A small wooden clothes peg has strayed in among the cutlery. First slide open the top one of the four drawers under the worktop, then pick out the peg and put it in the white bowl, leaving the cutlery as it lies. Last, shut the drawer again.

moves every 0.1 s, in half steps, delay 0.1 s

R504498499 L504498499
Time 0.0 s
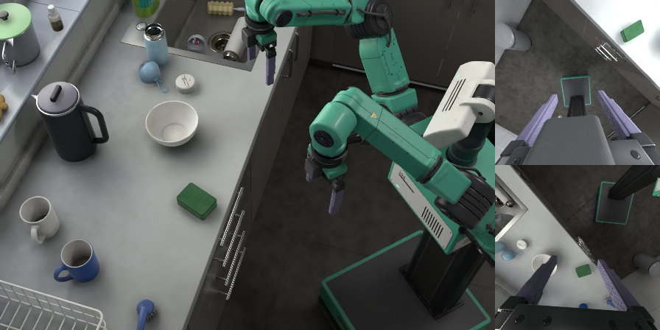C557 R504798509500600500547500412080e567773526 L535800423500600500453500588080e600769402

R503502498 L504504499
R503516498e499518498 L503518498e498520501
R503532501e499536498 L503532498e497538502
R503544501e498546501 L502544499e499544498
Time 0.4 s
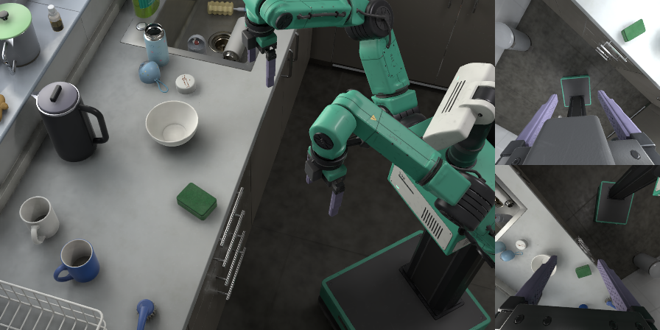C557 R504801509500600500547500412080e567774526 L536803423500600500453500588080e600771402

R502550499e501544504 L503550501e501540494
R503546498e499542503 L504546499e501540497
R504540499e498542501 L504540499e500540500
R504536499e497540499 L503536498e498540501
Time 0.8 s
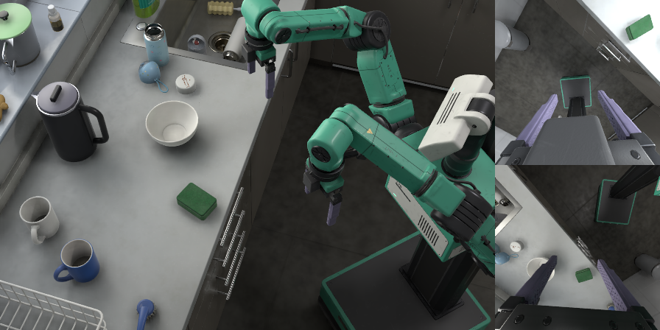C557 R504812509500600500547500412080e568784527 L535813423500600500453500588080e601780401

R504534499e498538497 L503534498e497542502
R502524499e496536491 L502526499e495544511
Re496520491 Le495526511
L504500499
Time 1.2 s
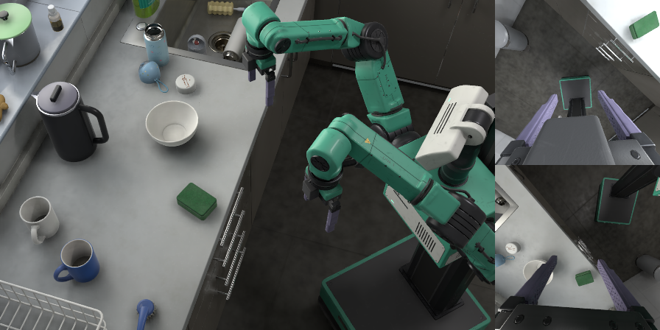C557 R504818509500600500547500412080e567792526 L535820423500600500453500588080e600789402

hold
hold
hold
L497514502504498502500
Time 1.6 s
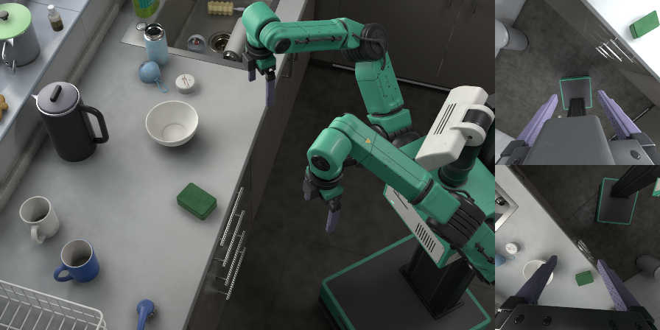C557 R504818509500600500547500412080e567793526 L536819423500600500453500588080e600789402

L488532508509496506494e497506463
L477556513516494509500e491516436
L468576517522494512490e488526424
L461590521526492514500e487532422
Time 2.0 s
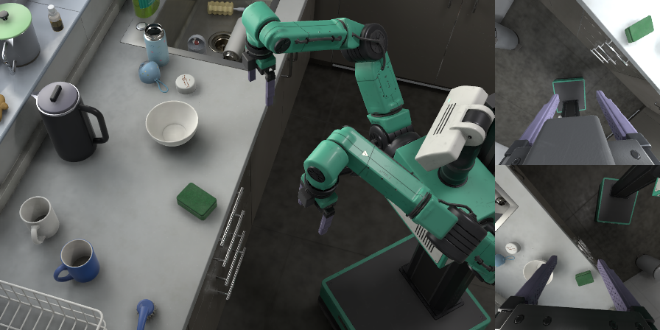C557 R504818509500600500547500412080e567793526 L531829425495600508450491586070e600791395

L459594525527490516495e487538430
L459594525527490516500e490536442
L459594525529490514496e492534455
L459596525530490516500
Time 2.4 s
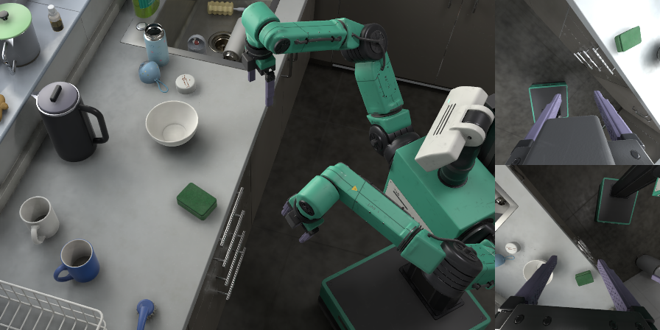C557 R504818509500600500547500412080e567793526 L522849430484595527447469579061e597798380

L458596523528490517495
L457594522528490517500
L457594522528490517495e478542481
L458594523527490516500e473544492
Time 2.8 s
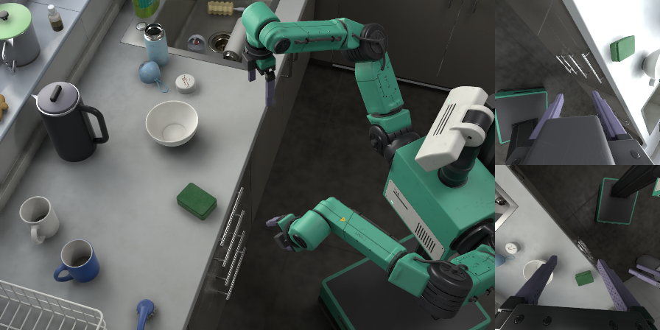C557 R504818509500600500547500412080e567793526 L512870436471585544446448566051e594807373

L458594523527490516496e469552494
L457592522528490517500e467560498
L457590522528490517495e468566502
L455586523527490516500
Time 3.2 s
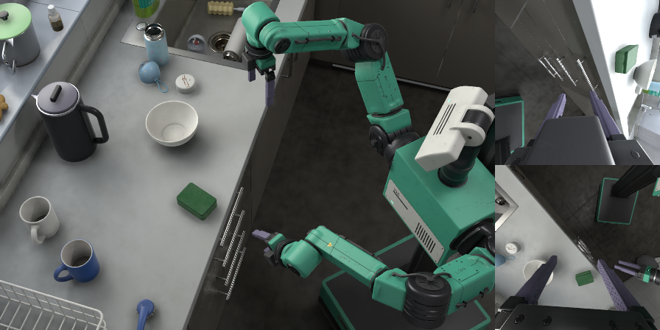C557 R504818509500600500547500412080e567793526 L502891441459571558449430550042e587818371

R504498499 L454580528527488516496
L451568535528488517500
L450556543528490517495
L448542549527490518500
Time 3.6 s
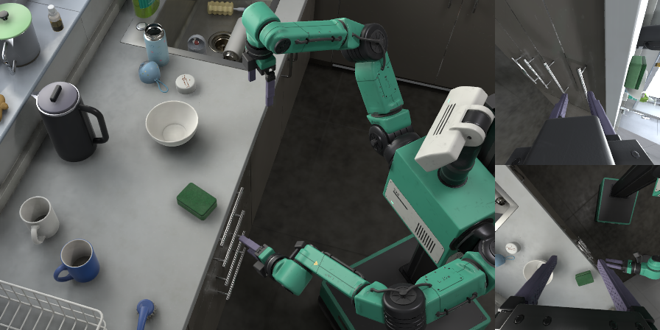C557 R504818509500600500547500412080e567793526 L492907449448552568454416530033e580838374

L450532550526490517500
L456524546518490512500
L464522536509492506500
L471516532
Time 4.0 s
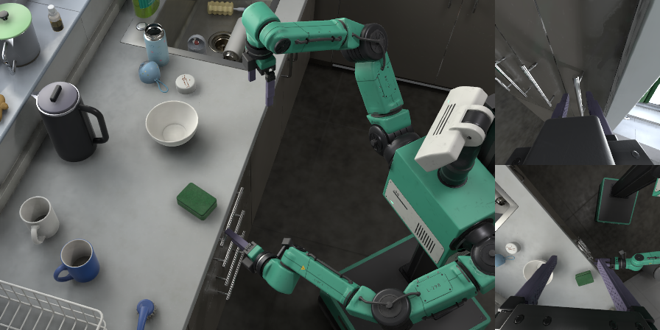C557 R504818509500600500547500412080e567793526 L481913459440536571461409513033e580864383

L478516524
L485510517
L493506512
L499502506500500500500
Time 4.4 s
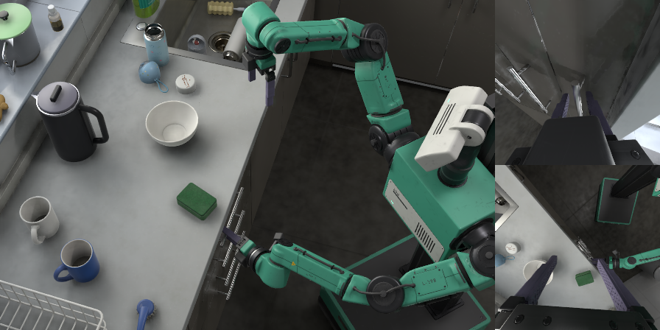C557 R504818509500600500547500412080e567793526 L477917464439535571461409512033e579870396

hold
hold
L504496499500500500467
hold
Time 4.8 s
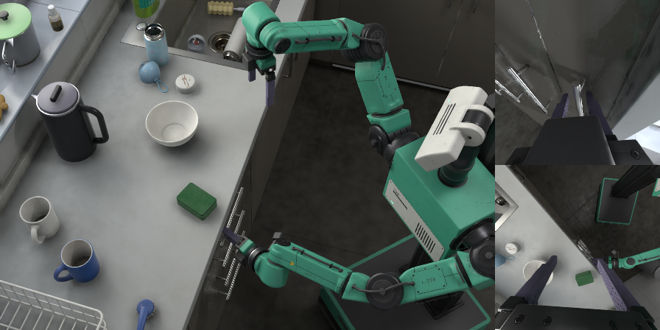C557 R504818509500600500547500412080e567793526 L476917465439535571461409512033e579870398

hold
L502498499
hold
hold
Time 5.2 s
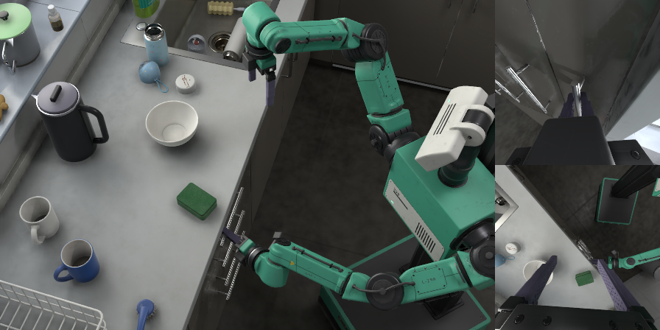C557 R504818509500600500547500412080e567793526 L476917465439535571461409512012e579870398

hold
hold
L506500498
L512500497
L523498492
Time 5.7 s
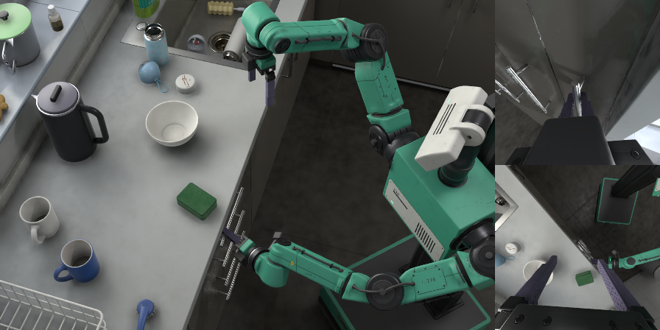C557 R504818509500600500547500412080e567793526 L476917465439535571461409512012e579870398

L538498489
L559496484
L580498480500502500500
L592498475e491412443
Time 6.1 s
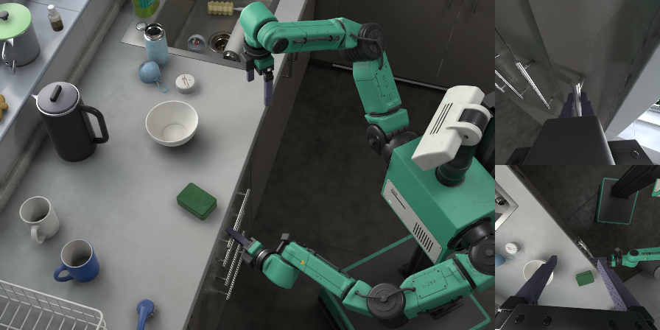C557 R503818509501600500547500412080e568793526 L483916463438534570462408511011e580866387

L592500475e506436451
L587500476e509450460
L584502475
L585502477
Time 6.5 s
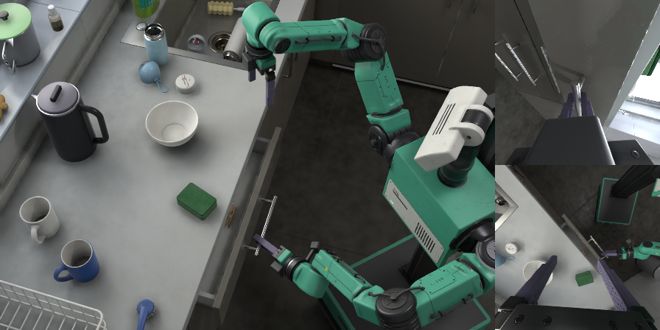C557 R504818509500600500547500412080e567793526 L503916456438534570462408511012e580848375

L587502476
L589502474
L589502474
L587502476
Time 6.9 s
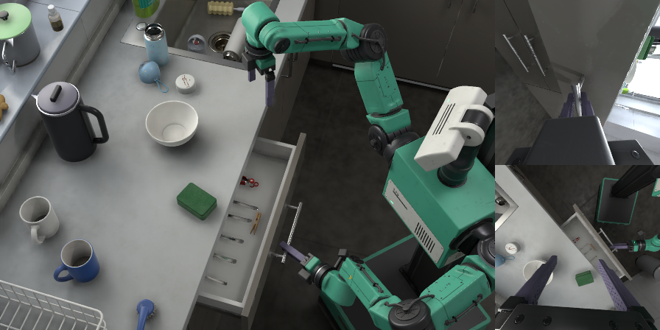C557 R504818509500600500547500412080e567793526 L521916451438535570462408512012e585842366

L587502476
L585502477e544504458
L583502476e557516452
L573502480e561522454
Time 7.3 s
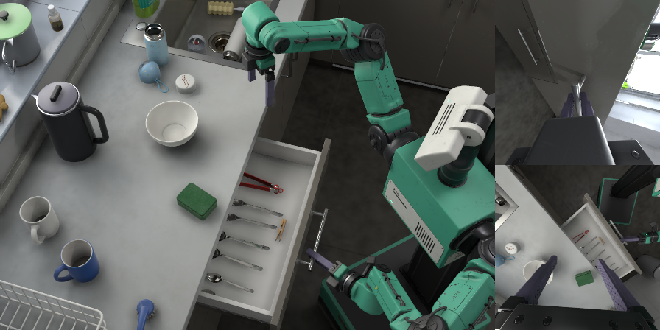C557 R504818509500600500547500412080e567793526 L539916445438535570462408512012e594841357

L565502483e566526458
L552502487e558524468
L538502492e546520479
L526502495e533516488
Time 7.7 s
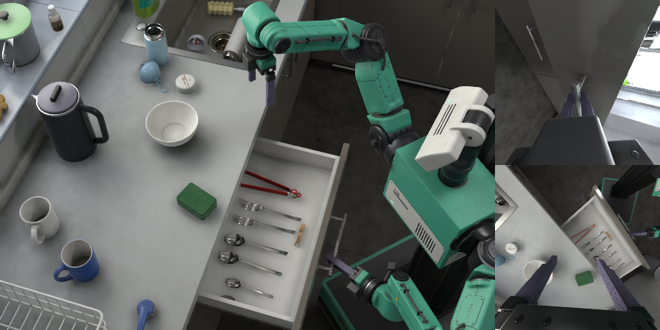C557 R504818509500600500547500412080e567793526 L552916442438535571462408512012e608846348

L518502498e523512492
L513502498
hold
hold
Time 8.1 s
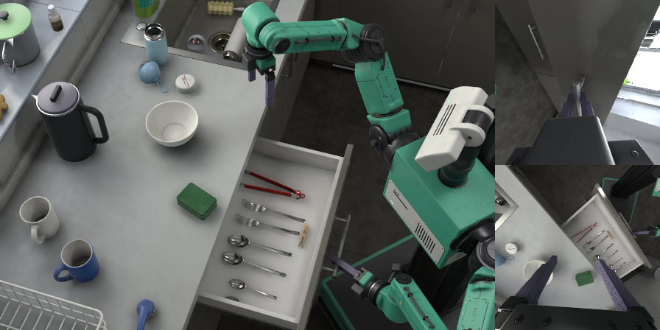C557 R504818509500600500547500412080e567793526 L554916441438535571462408512012e613848346

hold
R509510492500496500500
R515526483502494499493
R524546472504488495500
R531564460504482495494
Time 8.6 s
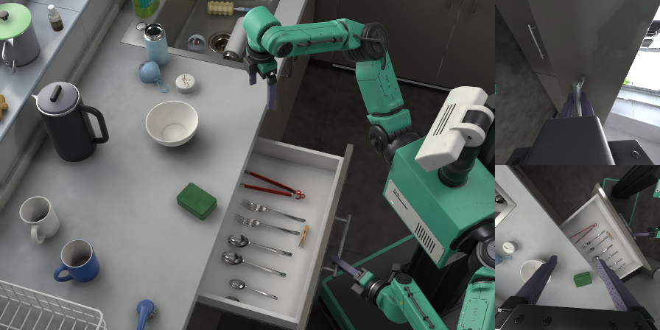C557 R505821507501600500549500413073e568794528 L554916441438535571462408512012e613848346

R535576452503480493500
R539580450504480492495
R540582449504478492500e501508509
R540582449504478492494
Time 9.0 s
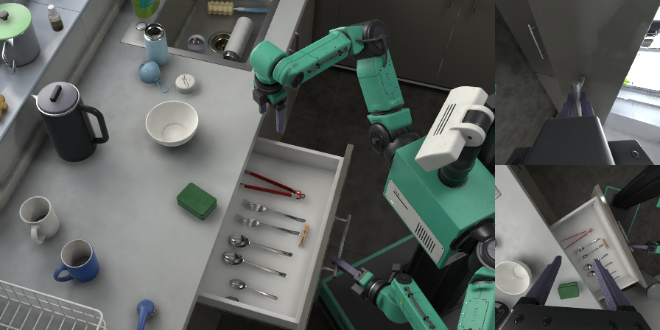C557 R512837498505600505561501421062e570797533 L554916441438535571462408512012e613848346

R539580450504478492500
R536582450503478493495
R536584450503478493500e467512498
R537582451503478493494e458516494
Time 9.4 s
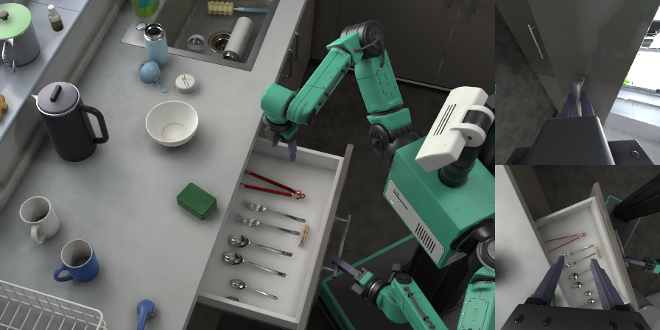C557 R520856487510599510574500432051e567798533 L554916441438535571462408512012e613848346

R535582452503478493500
R535584455503478493495
R533586456502478492500
R531586460502478492494
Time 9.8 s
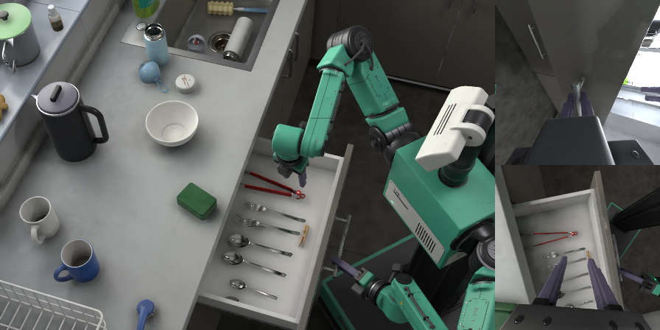C557 R528875477513598516584498446040e559799528 L554916441438535571462408512012e613848346

R528588467503478493500e442522460
R524590472503480493495e437534463
R520588479503480493500e441542465
R516580487501480494500e448544470
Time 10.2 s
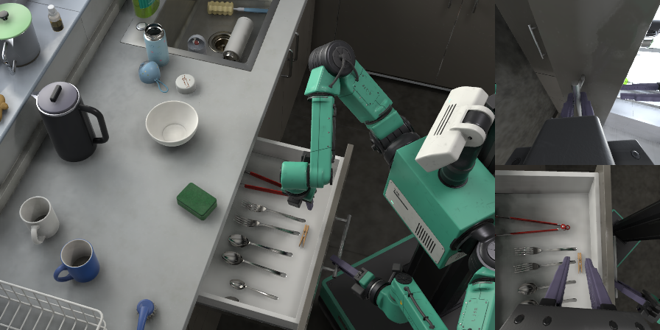C557 R534894469516596522591494460029e546803519 L554916441438535571462408512012e613848346

R510562493501486497500e463540484
R505540497500492500500e475534495
R502518499e487522502
R500504500498498501500
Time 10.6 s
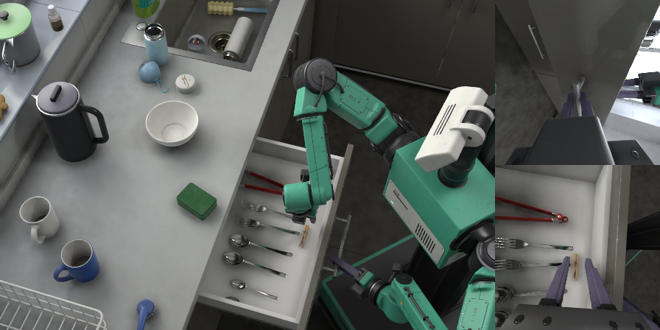C557 R536908468517595526595492470029e538811514 L554916441438535571462408512012e613848346

hold
hold
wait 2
R503498501
hold
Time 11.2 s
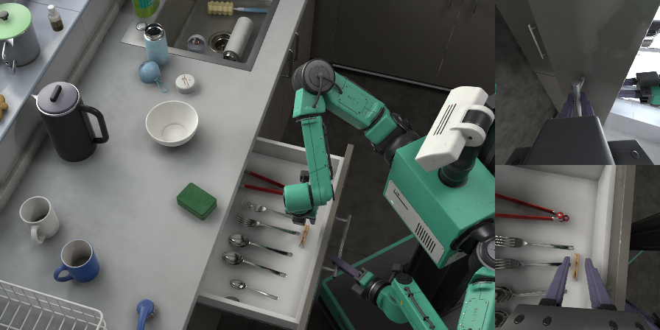C557 R536909468516595526595492471029e537812514 L554916441438535571462408512012e613848346

hold
hold
R503506501
R504516499
R504526499499500498500
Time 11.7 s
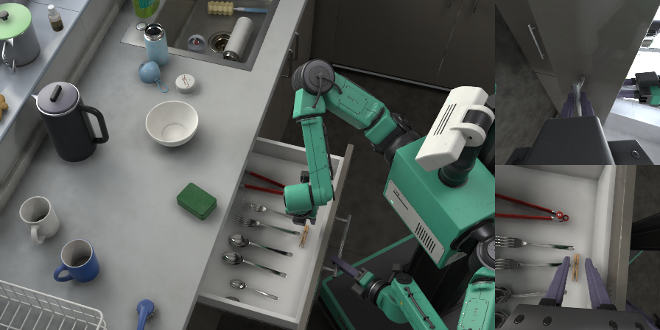C557 R536910468516595526595492471029e537812514 L554916441438535571462408512012e613848346

R506536501
R504538502
R504534502
R504526502
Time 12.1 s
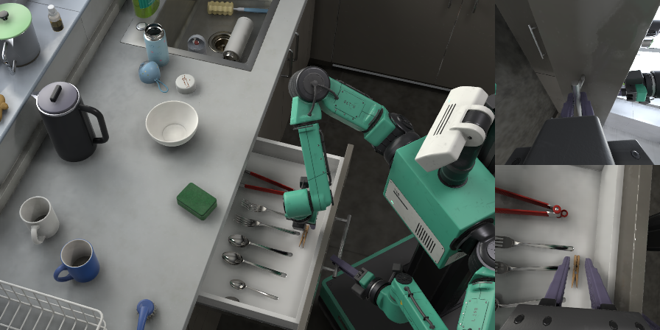C557 R537918468517595525595491471029e535815512 L554916441438535571462408512012e613848346

R504516502
R503506501
hold
hold
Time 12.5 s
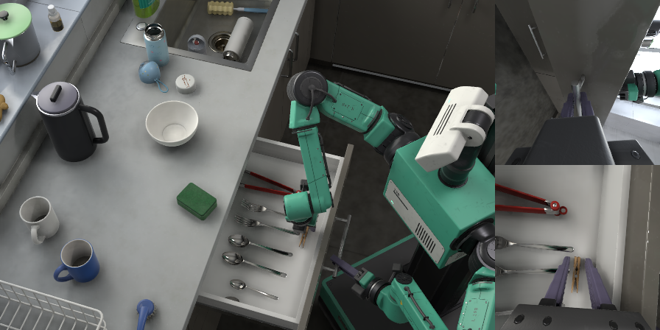C557 R537921468517595525595491471029e534816510 L554916441438535571462408512012e613848346

R500498500500498500471
hold
hold
hold
hold
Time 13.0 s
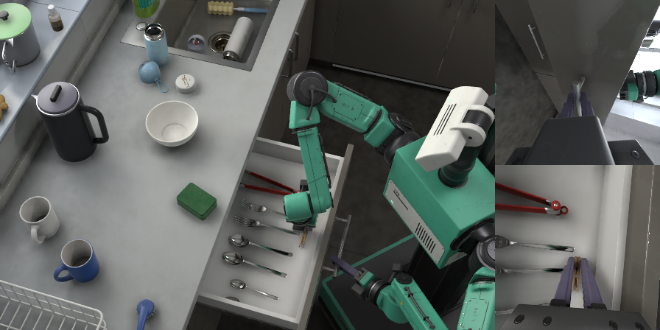C557 R537921468517595525595491472011e534816510 L554916441438535571462408512012e613848346

hold
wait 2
R503488501
R503472501
R499450503
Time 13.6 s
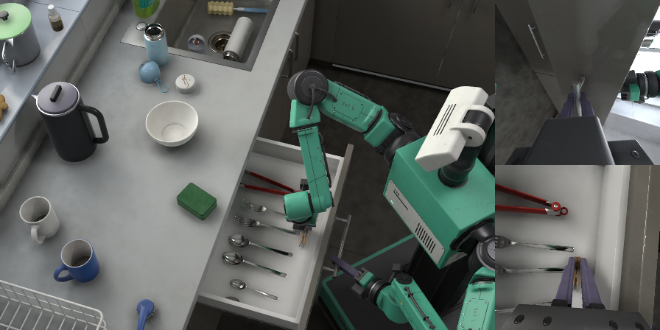C557 R537919468517595525595491472011e534816511 L554916441438535571462408512012e613848346

R492432506
R478420514503490501500
R466412525506478501500
R455410530506470501500
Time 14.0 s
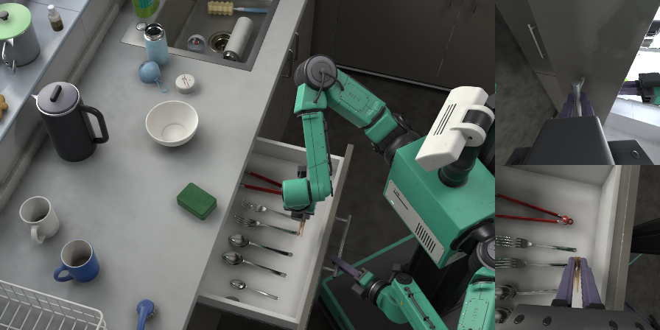C557 R533904470514595526597492477011e539812517 L554916441438534571462408512012e613848346

R448408534506468501500
R443408538506466501500
R443408538507466503500
R442408539507466503500
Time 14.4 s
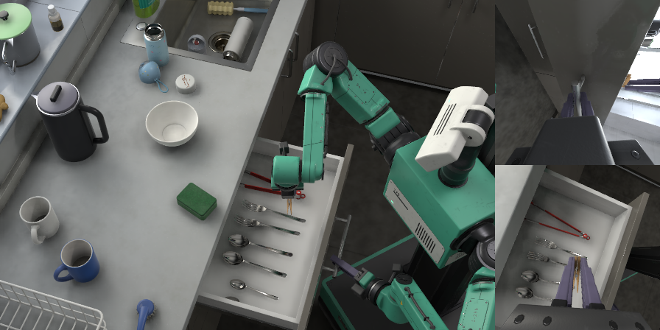C557 R522885478507595531600493500011e545810525 L554916441439534571462408512012e613848346

R439412538507468503500
R436422541507468503500
R432430543507466503500e515482497
R427442546507466503500e519474492
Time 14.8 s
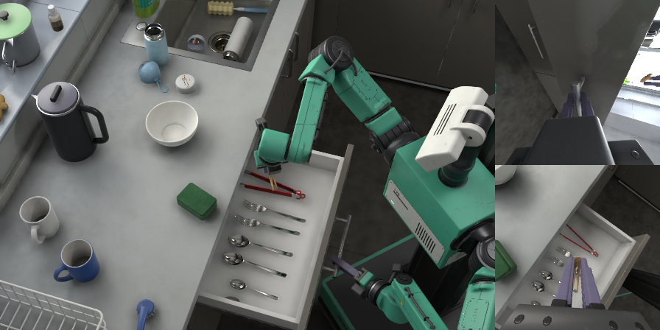C557 R508867486498594534597494524011e549809529 L554916441439534571462408512012e613848346

R421454551505466504500e508486494
R413470553505466504500
R408482557505466504500
R406490558505466504500
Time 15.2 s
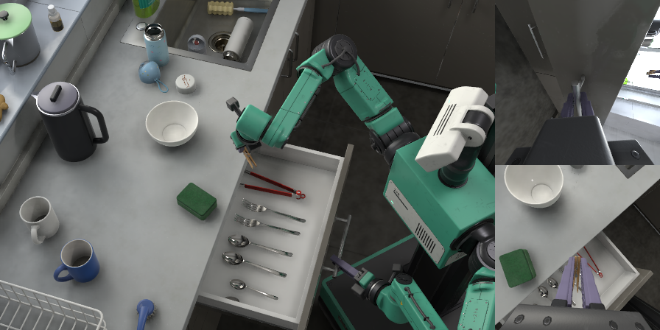C557 R490859497488593535588494547011e551807528 L554916441439534571462408512012e613848346

R405494559505468504500
R403496560505468504500
R401496561506466506500
R401496561504466507500
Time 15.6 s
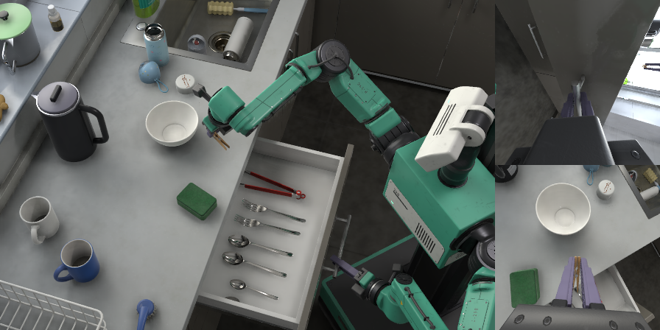C557 R469858509480592533574493567011e547809527 L554916441439534571462408512012e613848346

R403498560504466507500
R407502555506466506500
R412506552506466506500
R423516544506466506500
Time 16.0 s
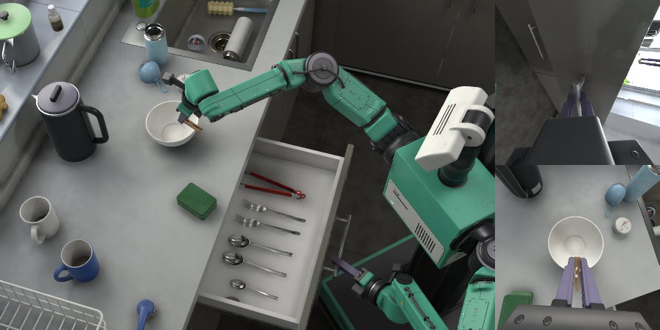C557 R448859521470591529556492583011e540813521 L554916441438534571462408512012e613848346

R440526536503470505500
R461526524503478505500
R477518513503484505500
R493508507
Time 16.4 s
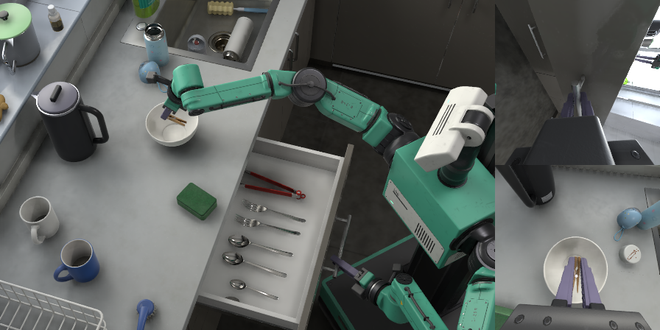C557 R437864528463590524539491592011e534819514 L554916441438535571462408512012e613848346

R501502502
hold
hold
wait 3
R505496497
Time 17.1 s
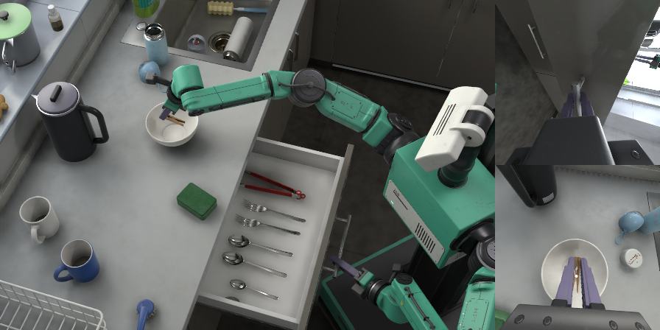C557 R436865528462589524537491592011e533820514 L554916441439535571462408512012e613848346

hold
hold
hold
R503506501
R501514502499498498500
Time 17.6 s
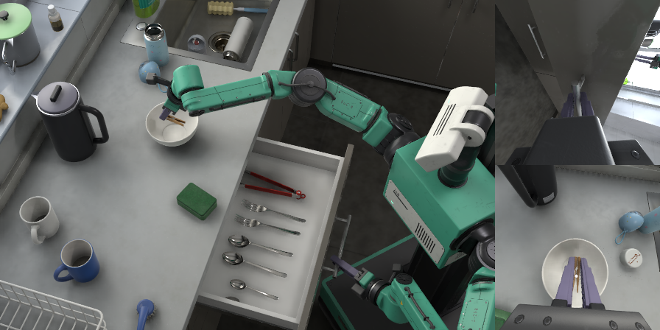C557 R436865528462589524537491592011e534820514 L554916441439535571462408512012e613848346

R501526502
R499536503
R498542504
R499540503500500500500
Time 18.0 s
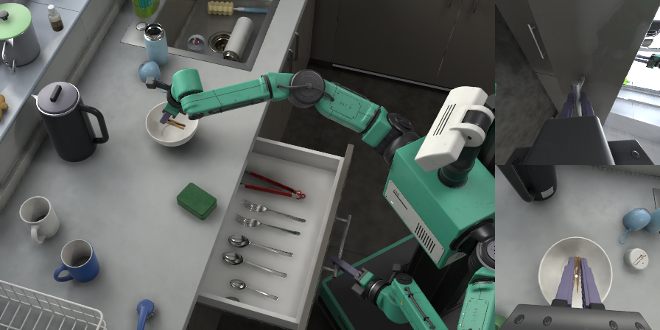C557 R435871529462590524536491593011e533822514 L554916441439535571462408512012e613848346

R498532501
R501524502
R502514499
R503508501500500500513
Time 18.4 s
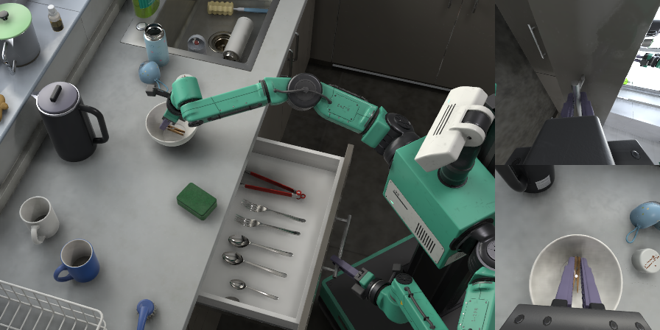C557 R434879529463590524536491593011e532825515 L554916441439535571462408512012e613848346

hold
hold
hold
hold
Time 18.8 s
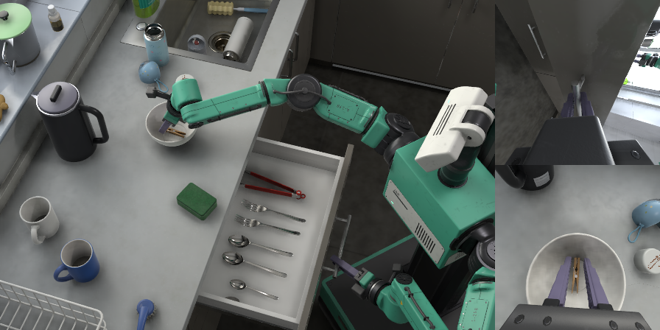C557 R434880529463590524536491593024e532825514 L554916441439535571462408512012e613848346

hold
R504490499 L499502503
R506480498 L492502506
R509460496 L473504511
R510444493500500500505 L453504517
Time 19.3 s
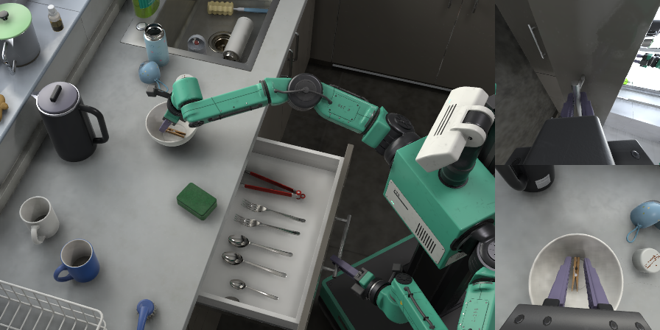C557 R435878529462590524536491593024e532825515 L553916441439535571462408512012e612848346

R510428493 L433504523
R512416492502500499524 L422504528
R514412493 L415504531
R514418493499500498508 L412504530499502498500
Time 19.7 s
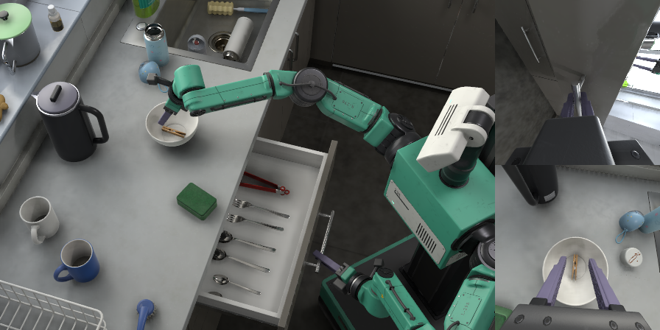C557 R437863527462589524536491593052e534819514 L540916445439535571462408512012e601848352

R511438495 L410506531
R508464497 L410506531
R504484499 L412506530
L413506532
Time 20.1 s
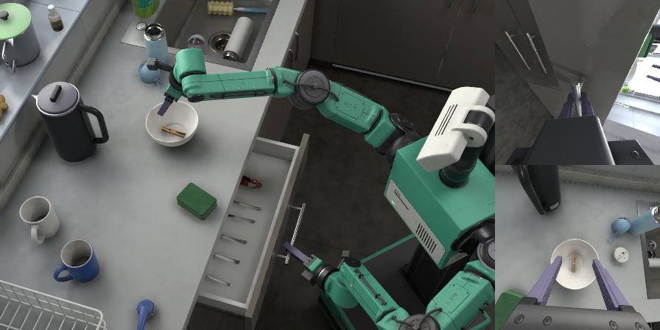C557 R440849526462590523536491593060e534815509 L519916452439535571461409512012e589849362

L413506532
L413506532
L416506529
L421506529
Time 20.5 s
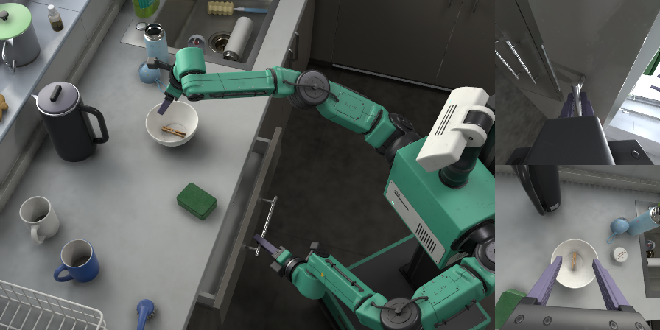C557 R440848526463590524536491593060e534815508 L499916458440535572461409512012e581855374

L431506527
L442506522
L459506518
L470506513
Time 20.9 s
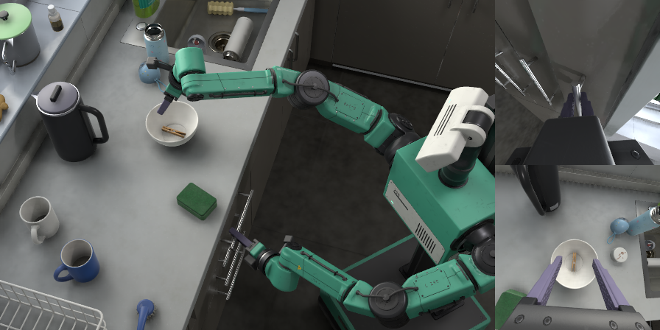C557 R440848526463590524536491593060e534815508 L482916463440535572461409512012e578864389

L481506511
L491508508
L501508504
R504498499 L502508503499500498518
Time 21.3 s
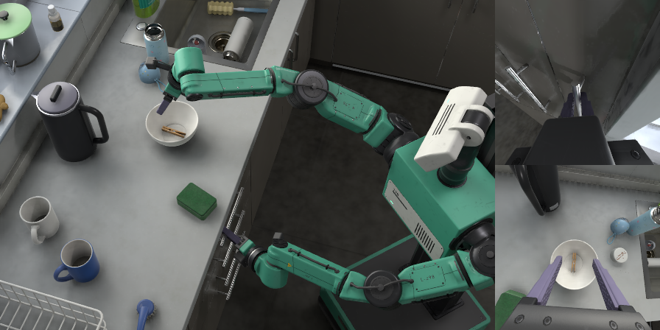C557 R439848526463590523536491593060e534815508 L477916465439535572461409512012e578867398

hold
hold
hold
R508494497
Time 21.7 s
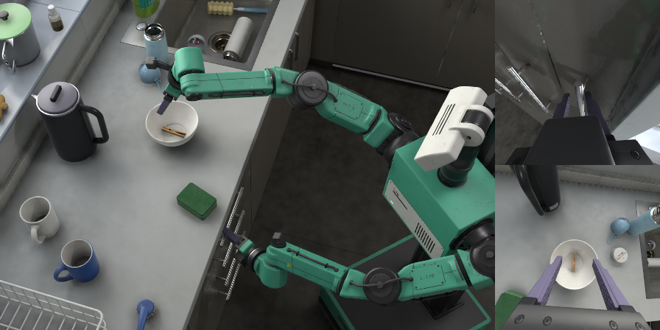C557 R439849526463590523536491593060e533815508 L476918465440536572460409512030e578867400

hold
L504496499
hold
hold
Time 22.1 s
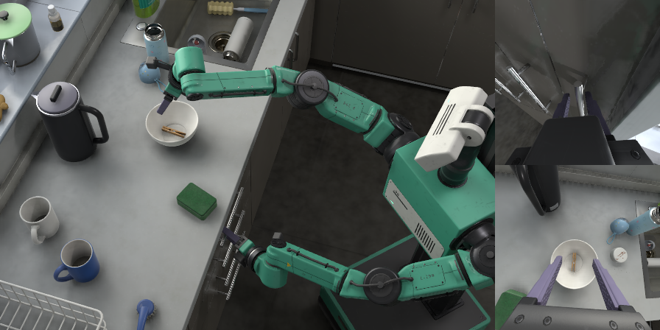C557 R439848526463590523536491593060e534815508 L476918465440536571461409512030e578867400

hold
hold
L504496499
R507500500 L507494500
hold
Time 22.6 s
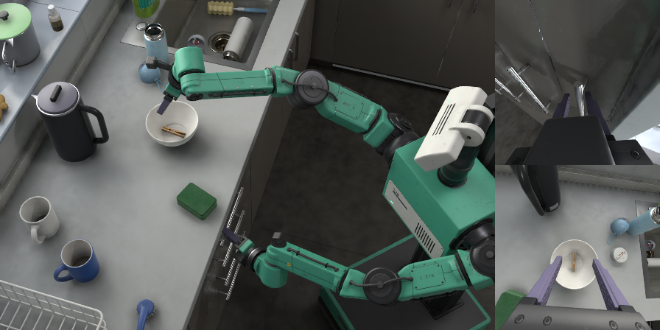C557 R439848526463590523536491593060e534815508 L476918465440536571460409512030e578867399

R506498498 L506494498
hold
hold
L508494494
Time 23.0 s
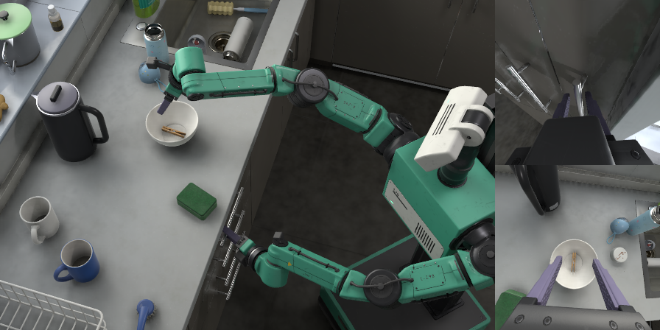C557 R439848526463590523536491593060e534815509 L477917465440536571461409512030e578867398

L514490488
L524484474
L533480463500500500514
L543474452
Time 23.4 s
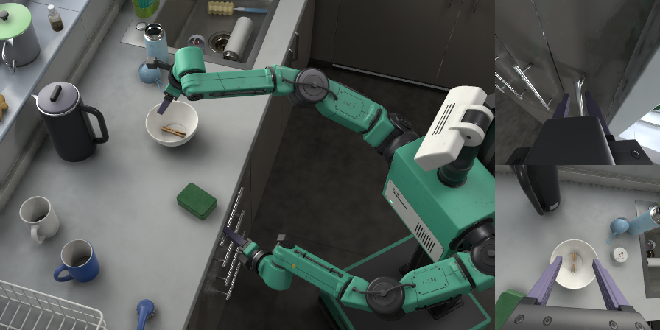C557 R439848526463590523536491593060e534815509 L480915461440536571461409512030e578865391

L548470446500500500526
L551470447
L547472452500502500504
L534478465
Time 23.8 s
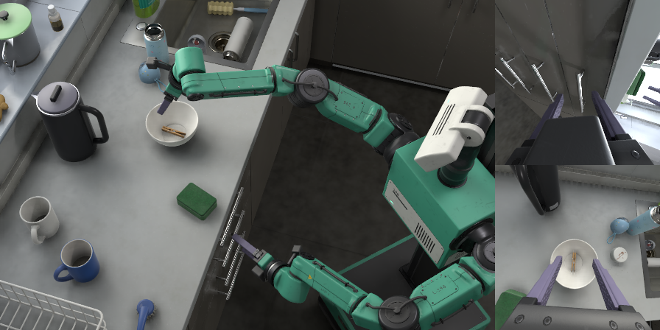C557 R440848526463590523536491593060e534815509 L490910450439536571460409512060e582854374

L522484478
L512492489
hold
hold
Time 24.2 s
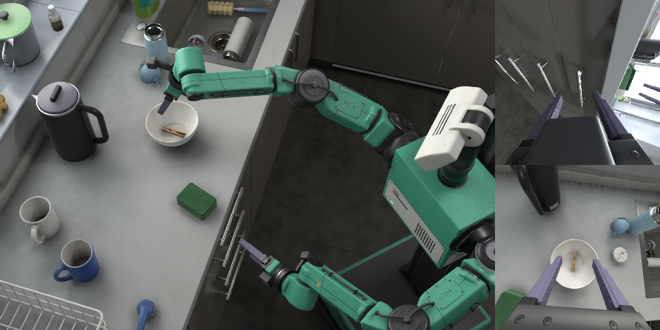C557 R440848526463590523536491593060e534815509 L494908445440536571460409513060e585851367

hold
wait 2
L500498500
hold
hold
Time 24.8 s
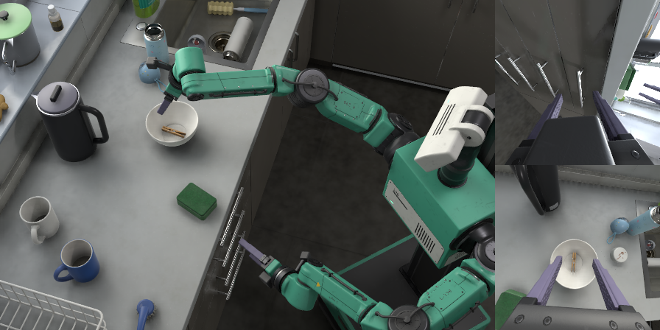C557 R440848526463590523536491593060e534815509 L493908445440536571460409513060e585851367

hold
hold
hold
hold
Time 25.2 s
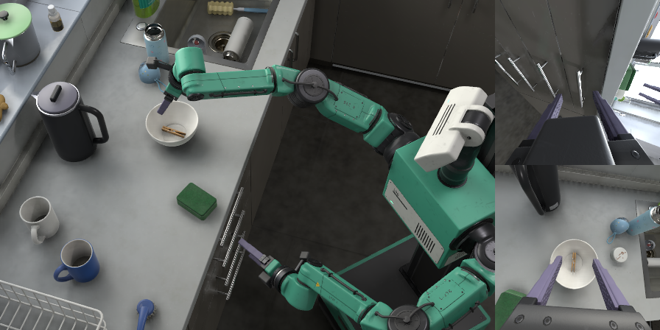C557 R440848526463590523536491593060e534815509 L493908445440536571460409513060e585851367

hold
hold
hold
hold
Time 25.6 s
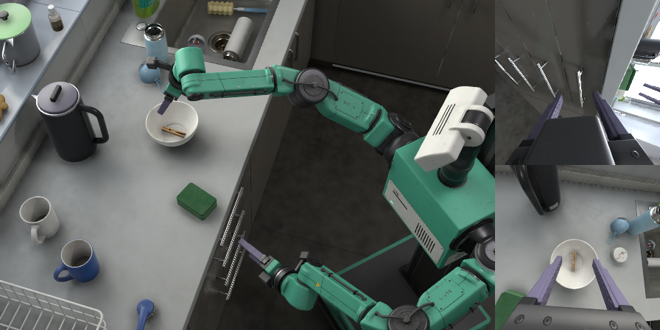C557 R439848526463590523536491593060e534815509 L493908445440536571460409513060e585851367

done
